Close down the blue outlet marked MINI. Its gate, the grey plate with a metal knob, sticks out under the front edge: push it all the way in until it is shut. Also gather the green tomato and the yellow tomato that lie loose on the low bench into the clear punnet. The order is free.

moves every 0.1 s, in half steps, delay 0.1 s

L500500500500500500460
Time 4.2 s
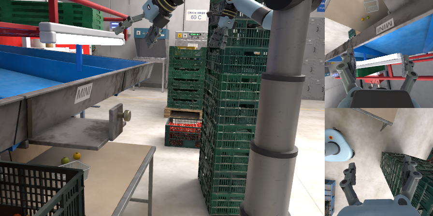C513 R566499593475596511483485597104e623473527 L474495468437563545430480431104e538460368

L507508493501496499460
L516520482503490497460
L528540466504482493460
L542558452505474491460
L552572441510468490460
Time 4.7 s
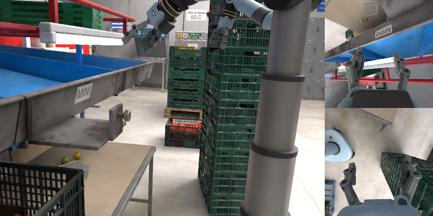C513 R566499593475596511483485597104e623473527 L478500463436565541436484425064e546460368

L557578436510466490460
L557582436510466490460
L556584434510466490472
L544588435510468490500
L531592434508472491500
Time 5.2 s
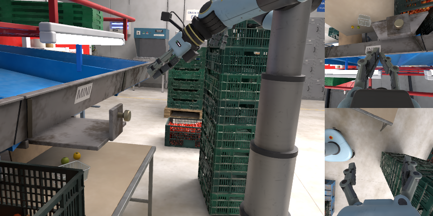C513 R566499593475596511483485597104e623473527 L492521447431567526460495408000e574453372

L510596439507480493500
L491598442504488496500
L470586453
L456568468
L451544485
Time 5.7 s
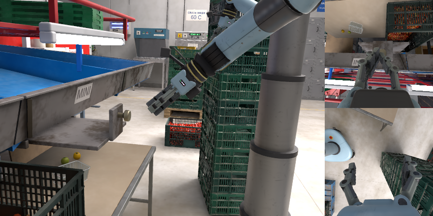C513 R566499593475596511483485597104e623473527 L491544433431569521472500404000e568455370

L453522500
L454508509
L447502511
L435500511
L423498513
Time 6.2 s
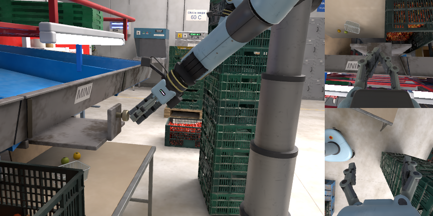C513 R566499593475596511483485597104e623473527 L479549433431569520472500404000e554460369

L414498516
L411498516
L413498515
L413498515
L423498513
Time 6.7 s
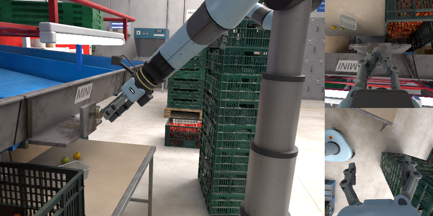C513 R566499593475596511483485597104e623473527 L459549437431570520472500404000e536463371

L435498511
L456498506
L476498502
hold
L497498500
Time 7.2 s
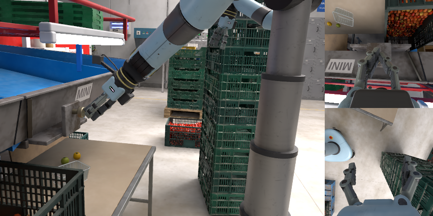C513 R566499593475596511483485597104e623473527 L448549438431570520472500404000e526464374

hold
L494498500
L490498502
L486498503
L483498503
L483498503
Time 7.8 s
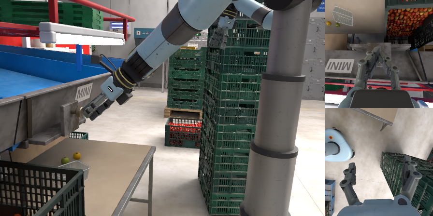C513 R566499593475596511483485597104e623473527 L446549438431570520472500404000e525464374

L483498503
L485498502
L485498502
L480498504
L477498504
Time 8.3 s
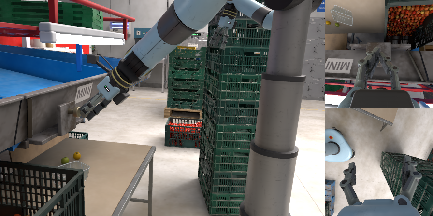C513 R566499593475596511483485597104e623473527 L444549439431570520472500404000e523465375

L499500501
hold
hold
L497500500500500500500
hold
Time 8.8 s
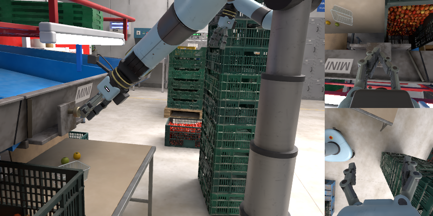C513 R566499593475596511483485597104e623473527 L444549439431569520472500404000e523465374

hold
L515498498506496500510
L535496494511492497520
L566494490521486492500
L587490491529482489530
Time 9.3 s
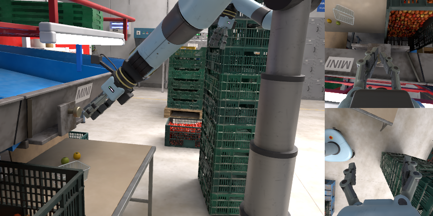C513 R566499593475596511483485597104e623473527 L449549438432570522475506403011e525464373

L602488505540476486500
L599484526549470480513
L576478557554466474500
L546474583557464471505
L518474601555464470500
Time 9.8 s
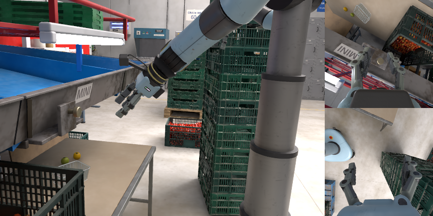C513 R566499593475596511483485597104e623473527 L471544445436570532503545411045e541461369

L500476609553466467503
L492476612548468466500
L492474612545470466503
L492472612544470464500
L492474612542468463503
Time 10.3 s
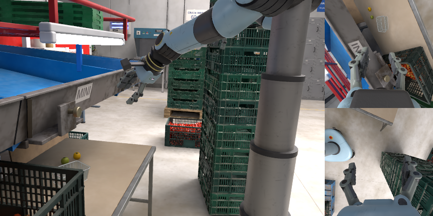C513 R566499593475596511483485597104e623473527 L470539470443570543539569440052e543470383

L492474612542468460500
L491476609541470459500
L491476609538470459500
L491474609535470456505
L491474609534468455500
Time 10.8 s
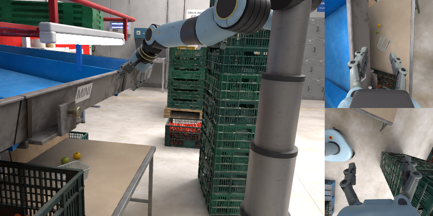C513 R566499593475596511483485597104e623473527 L468532501454570555577562486057e538478403

L491474609532468453503
L491474609532468453500
L493474608529470454500
L493476602527470454500
L492478594522472455504
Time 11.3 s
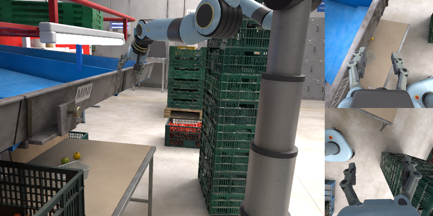C513 R566499593475596511483485597104e623473527 L465527526465570562593529520062e531481426

L494482574516478465500
L496486551512486475500
L500494524507494487500
hold
L500500497500500500500
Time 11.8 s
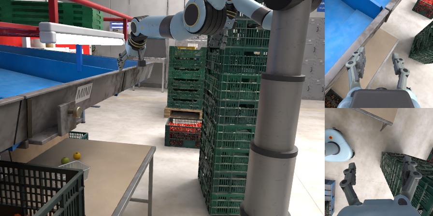C513 R566499593475596511483485597104e623473527 L464523544473570567592499538066e525479440

hold
hold
R500502500 L500502500
R500508500e500510500 L500508500e501510501
R501516499e500518500 L500516500e501518501
R501524499e500526500 L501524499e500526500
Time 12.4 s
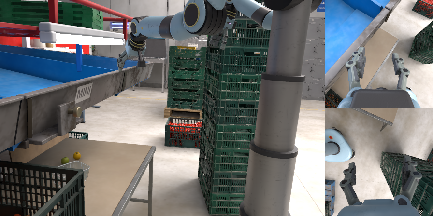C513 R566499593475596511483485597104e623474527 L464524544473570567592499538066e525479441

R500528500e500530500 L500528500e500530500
R500536500e500538500 L500536500e500538500
R500542500e500544500 L499542499e500544500
R500548500e501546499 L500548497e500546500
R501554499e501546496 L501554499e500544500
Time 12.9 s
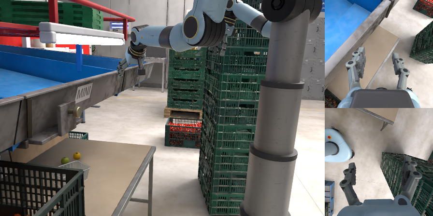C513 R566508593475596511483485597104e623482527 L464532544473570566592499538066e525488441

R501550499e501544496 L501550499e501542501
R500544500e501544499 L500544500e501542501
R500542500e500544500 L500542500e500544500
R500544500e500546500 L500544500e501544501
R501544499e500546500 L500542500e501544501
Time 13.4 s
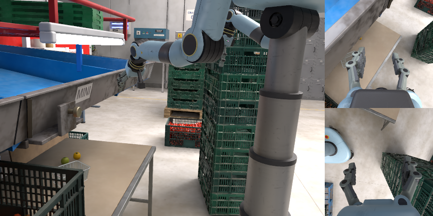C513 R566520593475596511483485597104e623494526 L464545543473570566592500538066e525499440

R501544499e500544500 L500542500e501544501
R501542499e500544500 L500540500e500544500
R500544500e500544500 L500544500e500544500
R500542500e499544501 L500542500e500544500
R500544500e500544500 L501546499e500544500
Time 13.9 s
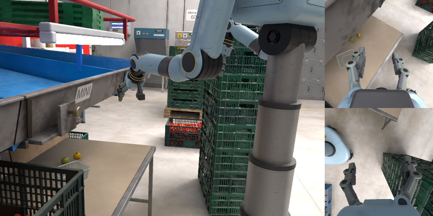C513 R566532593475596511483485597104e623505526 L464556544473570566592499538066e525510441

R500542500e500544500 L501542499e500544500
R500542500e500544500 L501542499e500544500
R501540499e499544501 L500540500e500544500
R501540499e499544501 L500542500e500544500
R500542500e499544501 L500542500e500544500
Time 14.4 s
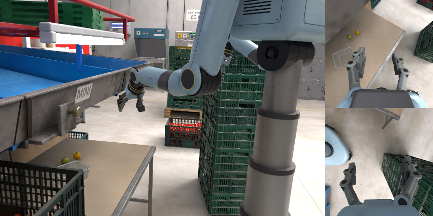C513 R566543593475596511483485597104e623516527 L464567543473570566592499538066e525521440

R500546500e500544500 L501546499e500544500
R499546499e500544500 L501544499e500544500
R500544497e500544500 L501544499e500544500
R500540500e499544501 L500540500e500544500
R500540500e500544503 L500542500e499544501
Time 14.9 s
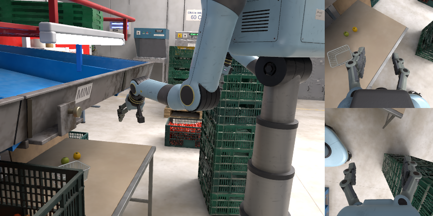C513 R566554593475596511483485597104e623528526 L464579543473570566592499538066e525532440

R500540500e500544503 L500540500e500544500
R501542499e499544501 L500542497e500544500
R501544499e500544500 L500544497e500544500
R500542500e499544501 L500544500e500544500
R500544500e499544501 L500542500e500544503
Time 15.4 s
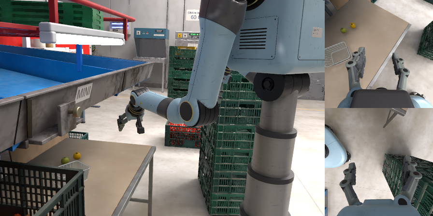C513 R566565593475596511483485597104e624539527 L464590543473570566592500538066e525544440

R500540500e500544503 L500540500e501544501
R501542499e500544503 L501542499e500544500
R500540500e500544503 L501542499e501544501
R500542500e499544501 L500542500e501544501
R500540500e500544503 L500540500e499544501
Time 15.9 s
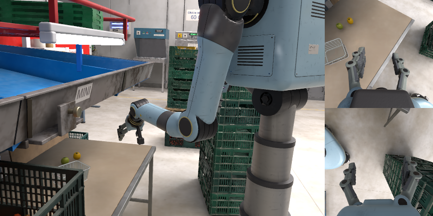C513 R566576593475596511483485597104e624550527 L464600543473570566592500538066e525555440

R501542499e499546501 L500542500e499544501
R501542499e500546503 L501542499e500546500
R500544500e499546501 L500542500e500546500
R500544500e499546501 L500542500e500546500
R500544500e499546501 L500544500e500546503
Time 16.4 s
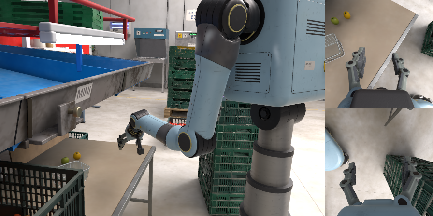C513 R566587593475596511483485597104e624562527 L464611543473570566592500538066e525566440

R501540499e500546503 L501542499e500546500
R500536500e499546504 L500536500e500546500
R499528499e496544507 L500528500e500544500
R499522499e497534506 L499520501e499534501
R500514500e500520503 L500512500e499520501
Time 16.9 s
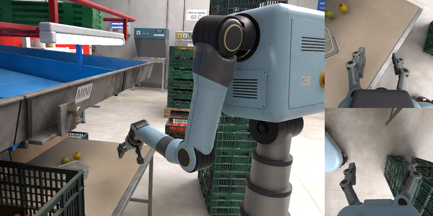C513 R566597593475596511483485597104e623573528 L464621543473570566592500538066e525578440

Re501508501 L500506500e499508501
hold
L500502500
hold
hold
hold
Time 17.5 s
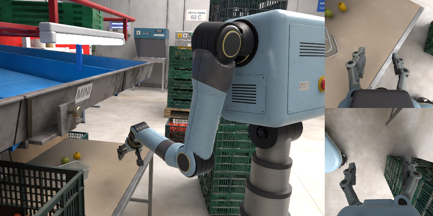C513 R566598593475596511483485597104e623576529 L464623544473570567592500538066e525581440

hold
R500504500
R500508500e500508500 L500498500e500508500
R501514499e500514500 Le500514500
R501516499e500520500 Le500518500
R500518500e500520500 Le501520501
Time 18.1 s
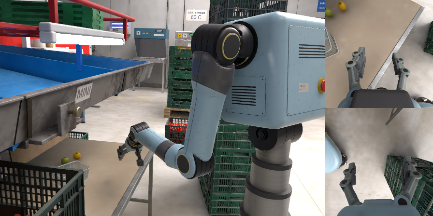C513 R566601593475596511483485597104e623577529 L464623543473570566592499538066e525582440

R500522500e499524501 Le501524501
R500526500e499528501 L500498500e501528501
R501530499e500532503 Le500532503
R501532499e500536503 Le500534503
R500536500e500538503 Le499536504
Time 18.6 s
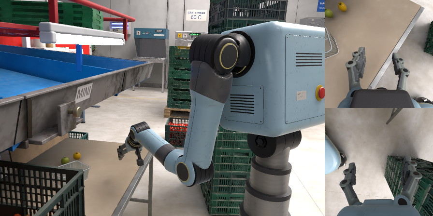C513 R566606593475596511483485597104e624584529 L464622544473570566592500538066e525588441

R500538500e500540503 Le499540504
R500540500e500544503 Le497542506
R501542499e500546503 L501498499e496544507
R500544500e500546503 Le495544509
R501546499e500546503 L500498500e495544512
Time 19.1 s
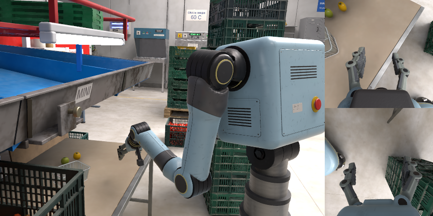C513 R566618593475596511483485597104e624595529 L464622543473570566592500538066e524599442

R500548500e500548503 Le493544513
R500548500e500548503 Le493546513
R500548500500500500500e500548503 Le492546514
R501548499e500548503 Le492544514
R501548499e501548501 Le491544516
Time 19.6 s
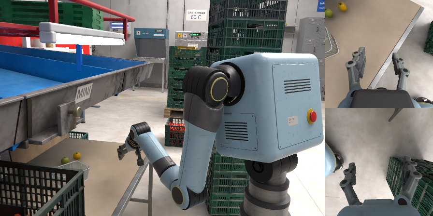C513 R566630593475596510483485597104e624607530 L464622543473570566592500538066e522610445

R500546500500500500500e500548503 Le489544517
R500544500e500548506 Le489544517
R500544500e502548504 L500500500e489544520
R500544500e502548504 Le488544522
R499544499e502548504 L500500500e487544523
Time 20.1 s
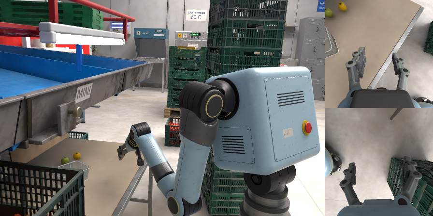C513 R566642593475596510483485597104e625619530 L464622543473570566592500538066e519621449

R499542499e502548504 Le485544522
R500538500e500546506 Le484542526
R500534500e502546507 L500500500e484542526
R500532500e500546508 Le483542528
R501532499e502542507 Le484536526
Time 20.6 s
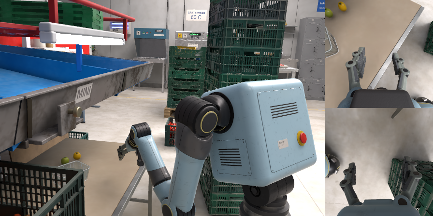C513 R566651593475596510483485597104e625631531 L464623544473570566592500538066e515632455

R500528500e502534504 L500500500e487530523
R500524500e502526504 Le489524517
R500520500e500522503 Le491518516
R500516500e501518501 L500502500e493516513
R500512500e501514501 Le495514509
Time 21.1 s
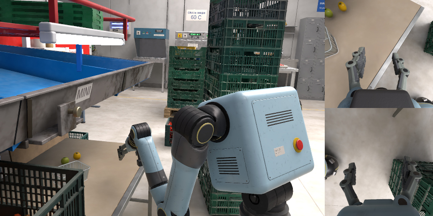C513 R566658593475596510483485597104e625640533 L464622544473570566592500538066e512640461

R500508500e501510501
R500506500e501506501
R500502500
L501502499
hold
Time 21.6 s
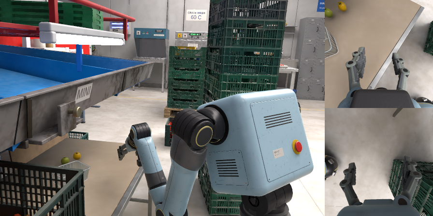C513 R566660593475596510483485597104e625642533 L464623544473570567593500538066e510642462

hold
hold
L483500509500494500500
L464500521500486500500
L438500538501476501500
L420500551503470503500
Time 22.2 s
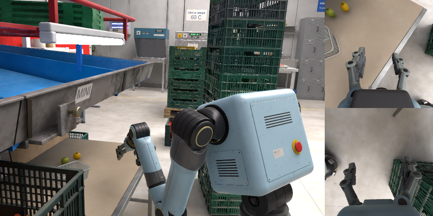C513 R566660593475596510483485597104e625642533 L461623545470570565591500542066e509641464

L406500557503466503500
L400500560503464503500
L399498562503462503500
L399500562503462503500
L401500563503464503500
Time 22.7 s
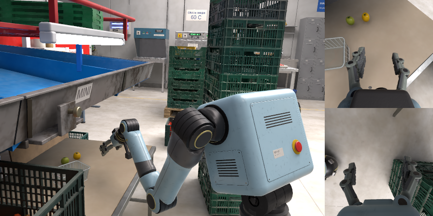C513 R566660593475596510483485597104e625642533 L437624560452568555575500566066e501634478

L401504563503468503500
L402510562501474501500
L403516560500482500500
L407522559500488500500
L414524554499494499500
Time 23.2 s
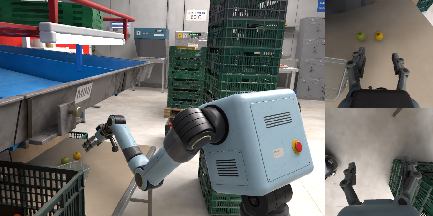C513 R566660593475596510483485597104e625642533 L412626575440568542557500582066e488620493

L434522542
L454514529500498500500
L479508516
hold
hold
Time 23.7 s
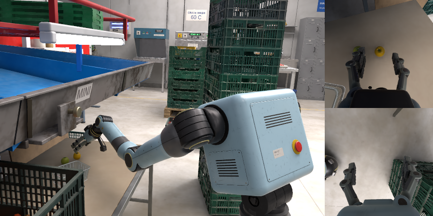C513 R566660593475596510483485597104e625642533 L397631585439569538553500584066e478607500

hold
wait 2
L493516505500502497497
L486536509498502496495
L479552514
L477556516499502499497
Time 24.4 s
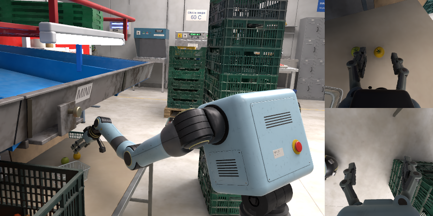C513 R566660593475596510483485597104e625642533 L396635586440570539554500584061e477605501

L478548515499502499500
L481536512
L489518506
L496506502
hold
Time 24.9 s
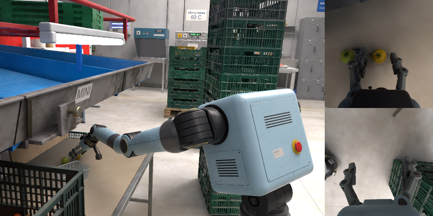C513 R566660593475596510483485597104e625642533 L391646590441571539555500584058e473594505

L501500499500500500475
hold
hold
hold
hold
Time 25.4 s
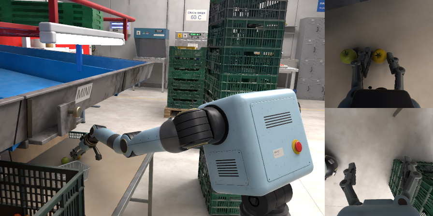C513 R566660593475596510483485597104e625642533 L391646589441571539555500584038e473595505

hold
L500498500500500500495
hold
hold
hold
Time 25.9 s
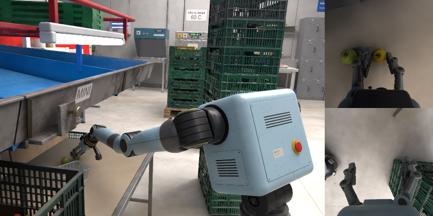C513 R566660593475596510483485597104e625642533 L391646589441571539555500584036e473594505

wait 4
L501496499
hold
hold
hold
L500480494
L504460487
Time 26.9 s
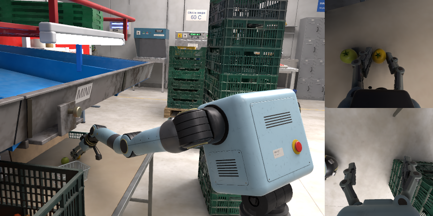C513 R566660593475596510483485597104e625642533 L391645589441571539555500584036e473595505

L507436471
L513426457
L517426437500498500500
L524438418
L527462400
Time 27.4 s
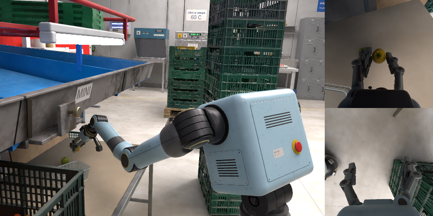C513 R566660593475596510483485597104e625642533 L394629579441571539554500584036e475607498

L530480391
L530494388
L530498388
L531500387
L531498387
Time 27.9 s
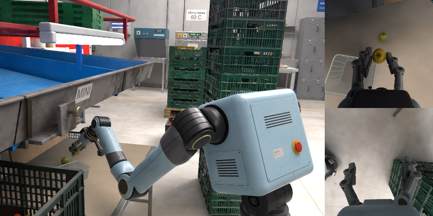C513 R566660593475596510483485598104e625642533 L402625552440570539554500584036e476623477

L531498393
L527498400
L521500421
L513500444
L507500471
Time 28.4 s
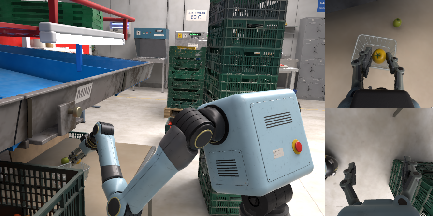C513 R566660593475596510483485597104e625642533 L409624528440570539554500584036e471628448

hold
hold
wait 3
L500500497
hold
hold
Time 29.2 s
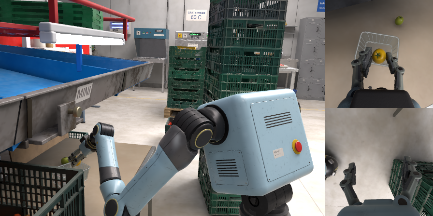C513 R566660593475596510483485597104e625642533 L409624526441571538554500584036e470627443

hold
L496506504498500496500
L492514509494502492500
L488526516490504485500
L485532519488504481500
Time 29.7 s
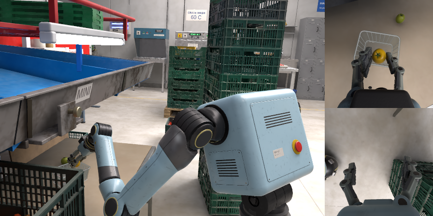C513 R566660593475596510483485597104e625642533 L409626526443573537555500584036e469627444

L484544520486504479500
L484548520487504482500
L487550517490504488500
L488548513495502493500
L490542507
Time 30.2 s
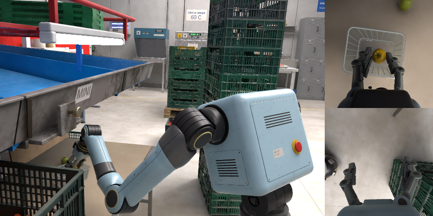C513 R566660593475596510483485597104e625642533 L404639532457585530558500582036e468625455

L493534505500500500510
L497518503499500501508
hold
hold
hold
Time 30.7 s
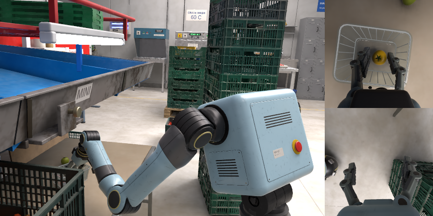C513 R566660593475596510483485597104e625642533 L403645533458586530558500582045e470626457

hold
hold
hold
L501496499
L504480496503500500500
L510460493503500503503
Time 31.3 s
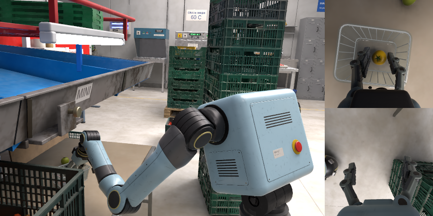C513 R566660593475596510483485597104e625642533 L403644533458586530558500582045e470626457

L515436487509500511500
L519422488515500519506
L512422505518498525500
L496432534519494526508
L473460568515490519500
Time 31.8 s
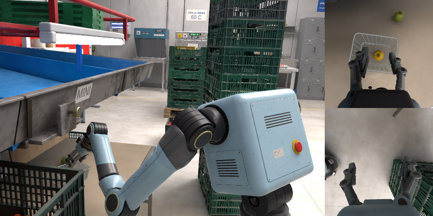C513 R566660593475596510483485597104e625642533 L406627532446575538557500582054e469626451

L457484591509486511506
L449504605502484504500
L449514605499486501500
L453522601500486500500
L455528592500488500500
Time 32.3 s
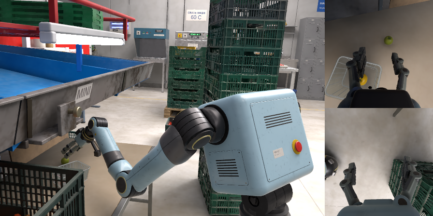C513 R566660593475596510483485597104e625642533 L394626555437570534547500588064e474622477

L467526573499490499500
L478518550499494499503
L490510526501496499503
hold
hold
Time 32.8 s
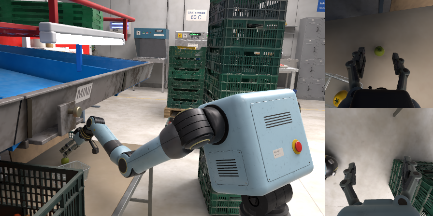C513 R566660593475596510483485597104e625642533 L388631569436571529541499591067e473610493

hold
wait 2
L496510502500500500497
L490522505499502501496
L482538508
L479544511500500500497
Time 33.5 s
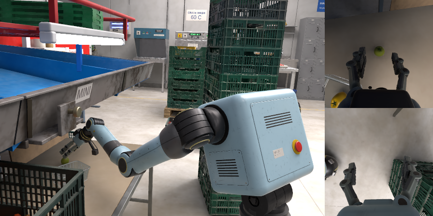C513 R566660593475596510483485597104e625642533 L387634570436571529541500591063e473609493

L478544512500500500500
L479538511
L482532508
L486524506
L492512503
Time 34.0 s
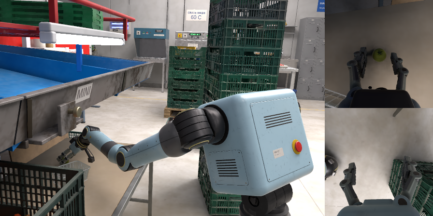C513 R566660593475596510483485597104e625642533 L382644572436571529542500591060e471604496

L497502500500500500497
hold
L500498500500500500473
hold
hold
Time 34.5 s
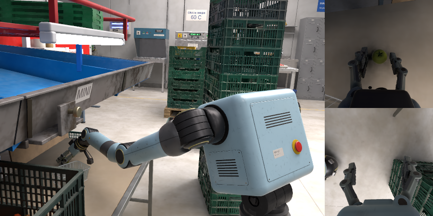C513 R566660593475596510483485597104e625642533 L380646573436571529542500591051e470602497

hold
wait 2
L500498500500500500496
L501496499
L503480497
L505460491
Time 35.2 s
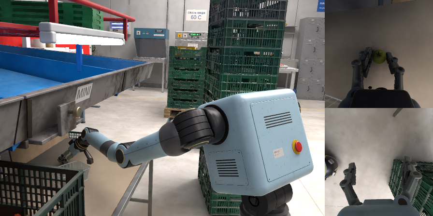C513 R566660593475596510483485597104e625642533 L380646573436571529542500591037e470602497

L512434481500498500500
L520420467500496500500
L535422445500494500500
L547438426500494500500
L557466411500494500500
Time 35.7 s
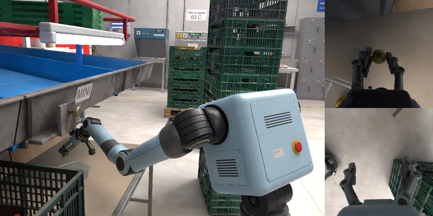C513 R566660593475596510483485597104e625642533 L385630566435571528540500592037e472609491

L560484403500492500500
L564496398500492500500
L563496400499492499500
L560496403499492499500
L556498410499492499500
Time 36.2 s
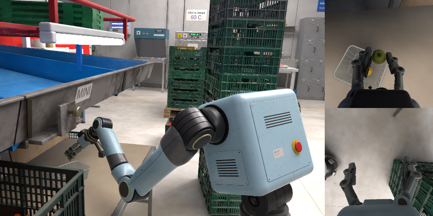C513 R566660593475596510483485597104e625642533 L400625543433570525535500594037e477626473

L545500427499492499500
L532500448
L516500474
hold
hold
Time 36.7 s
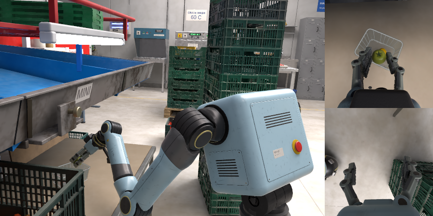C513 R566660593475596510483485597104e625642533 L411625527432571521530500595037e480632459

hold
L489506500501500499500
L475516504500502497500
L456528506498506496500
L447534511498506496500
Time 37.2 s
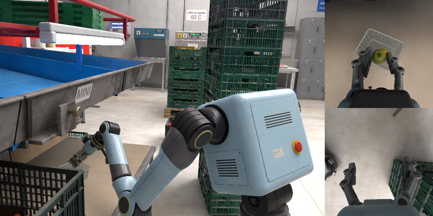C513 R566660593475596510483485597104e625642533 L408627527433572521530500595037e478631458

L445542509500506494500
L454546509
L466546507501504499500
L478544507500502500500
L486538503
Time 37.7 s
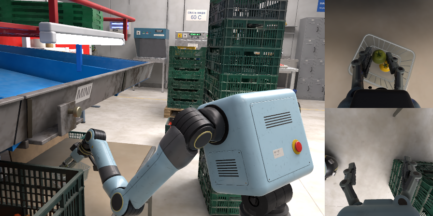C513 R566660593475596510483485597104e625642533 L396638529437574523534499594037e473628456

L492532503500500500510
L496518502500500500508
hold
L501500499
hold
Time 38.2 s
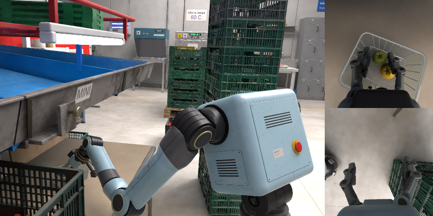C513 R566660593475596510483485597104e625642533 L394644530437574523535500594045e474628456

hold
hold
L504482498
L511462497
L521432492502502504500
L532416486502502507521
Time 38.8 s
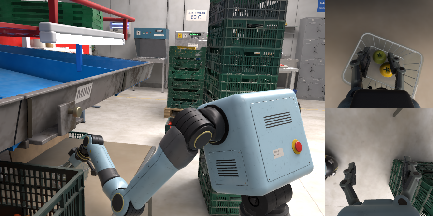C513 R566660593475596510483485597104e625642533 L395641530437574523535500594045e473628456

L551420474502500507500
L572438463502500504540
L585466453500500503539
L584486450500500503539
L569498458
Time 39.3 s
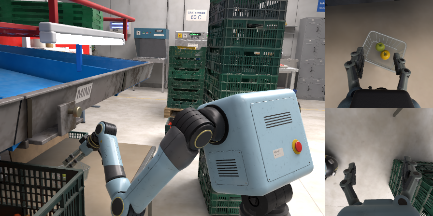C513 R566660593475596510483485597104e625642533 L409624523434571525536500593079e475630450

L550500470
L526500483
hold
hold
hold
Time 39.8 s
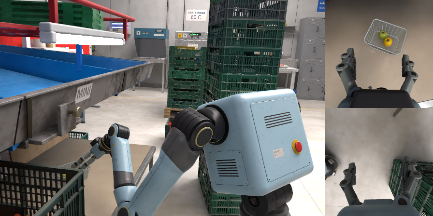C513 R566660593475596510483485597104e625642533 L420624516433570525536500593104e480633444

hold
L500500500
hold
hold
hold
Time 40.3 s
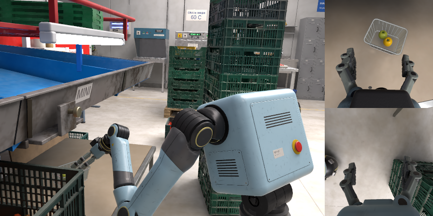C513 R566660593475596510483485597104e625642533 L420624516434570525535500593104e479633444

hold
hold
hold
hold
hold
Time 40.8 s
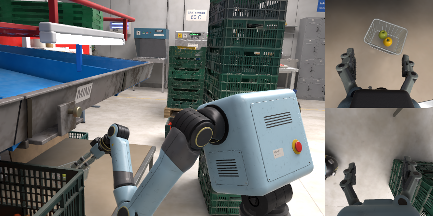C513 R566660593475596510483485597104e625642533 L420624516434570525535500594104e479633444

done
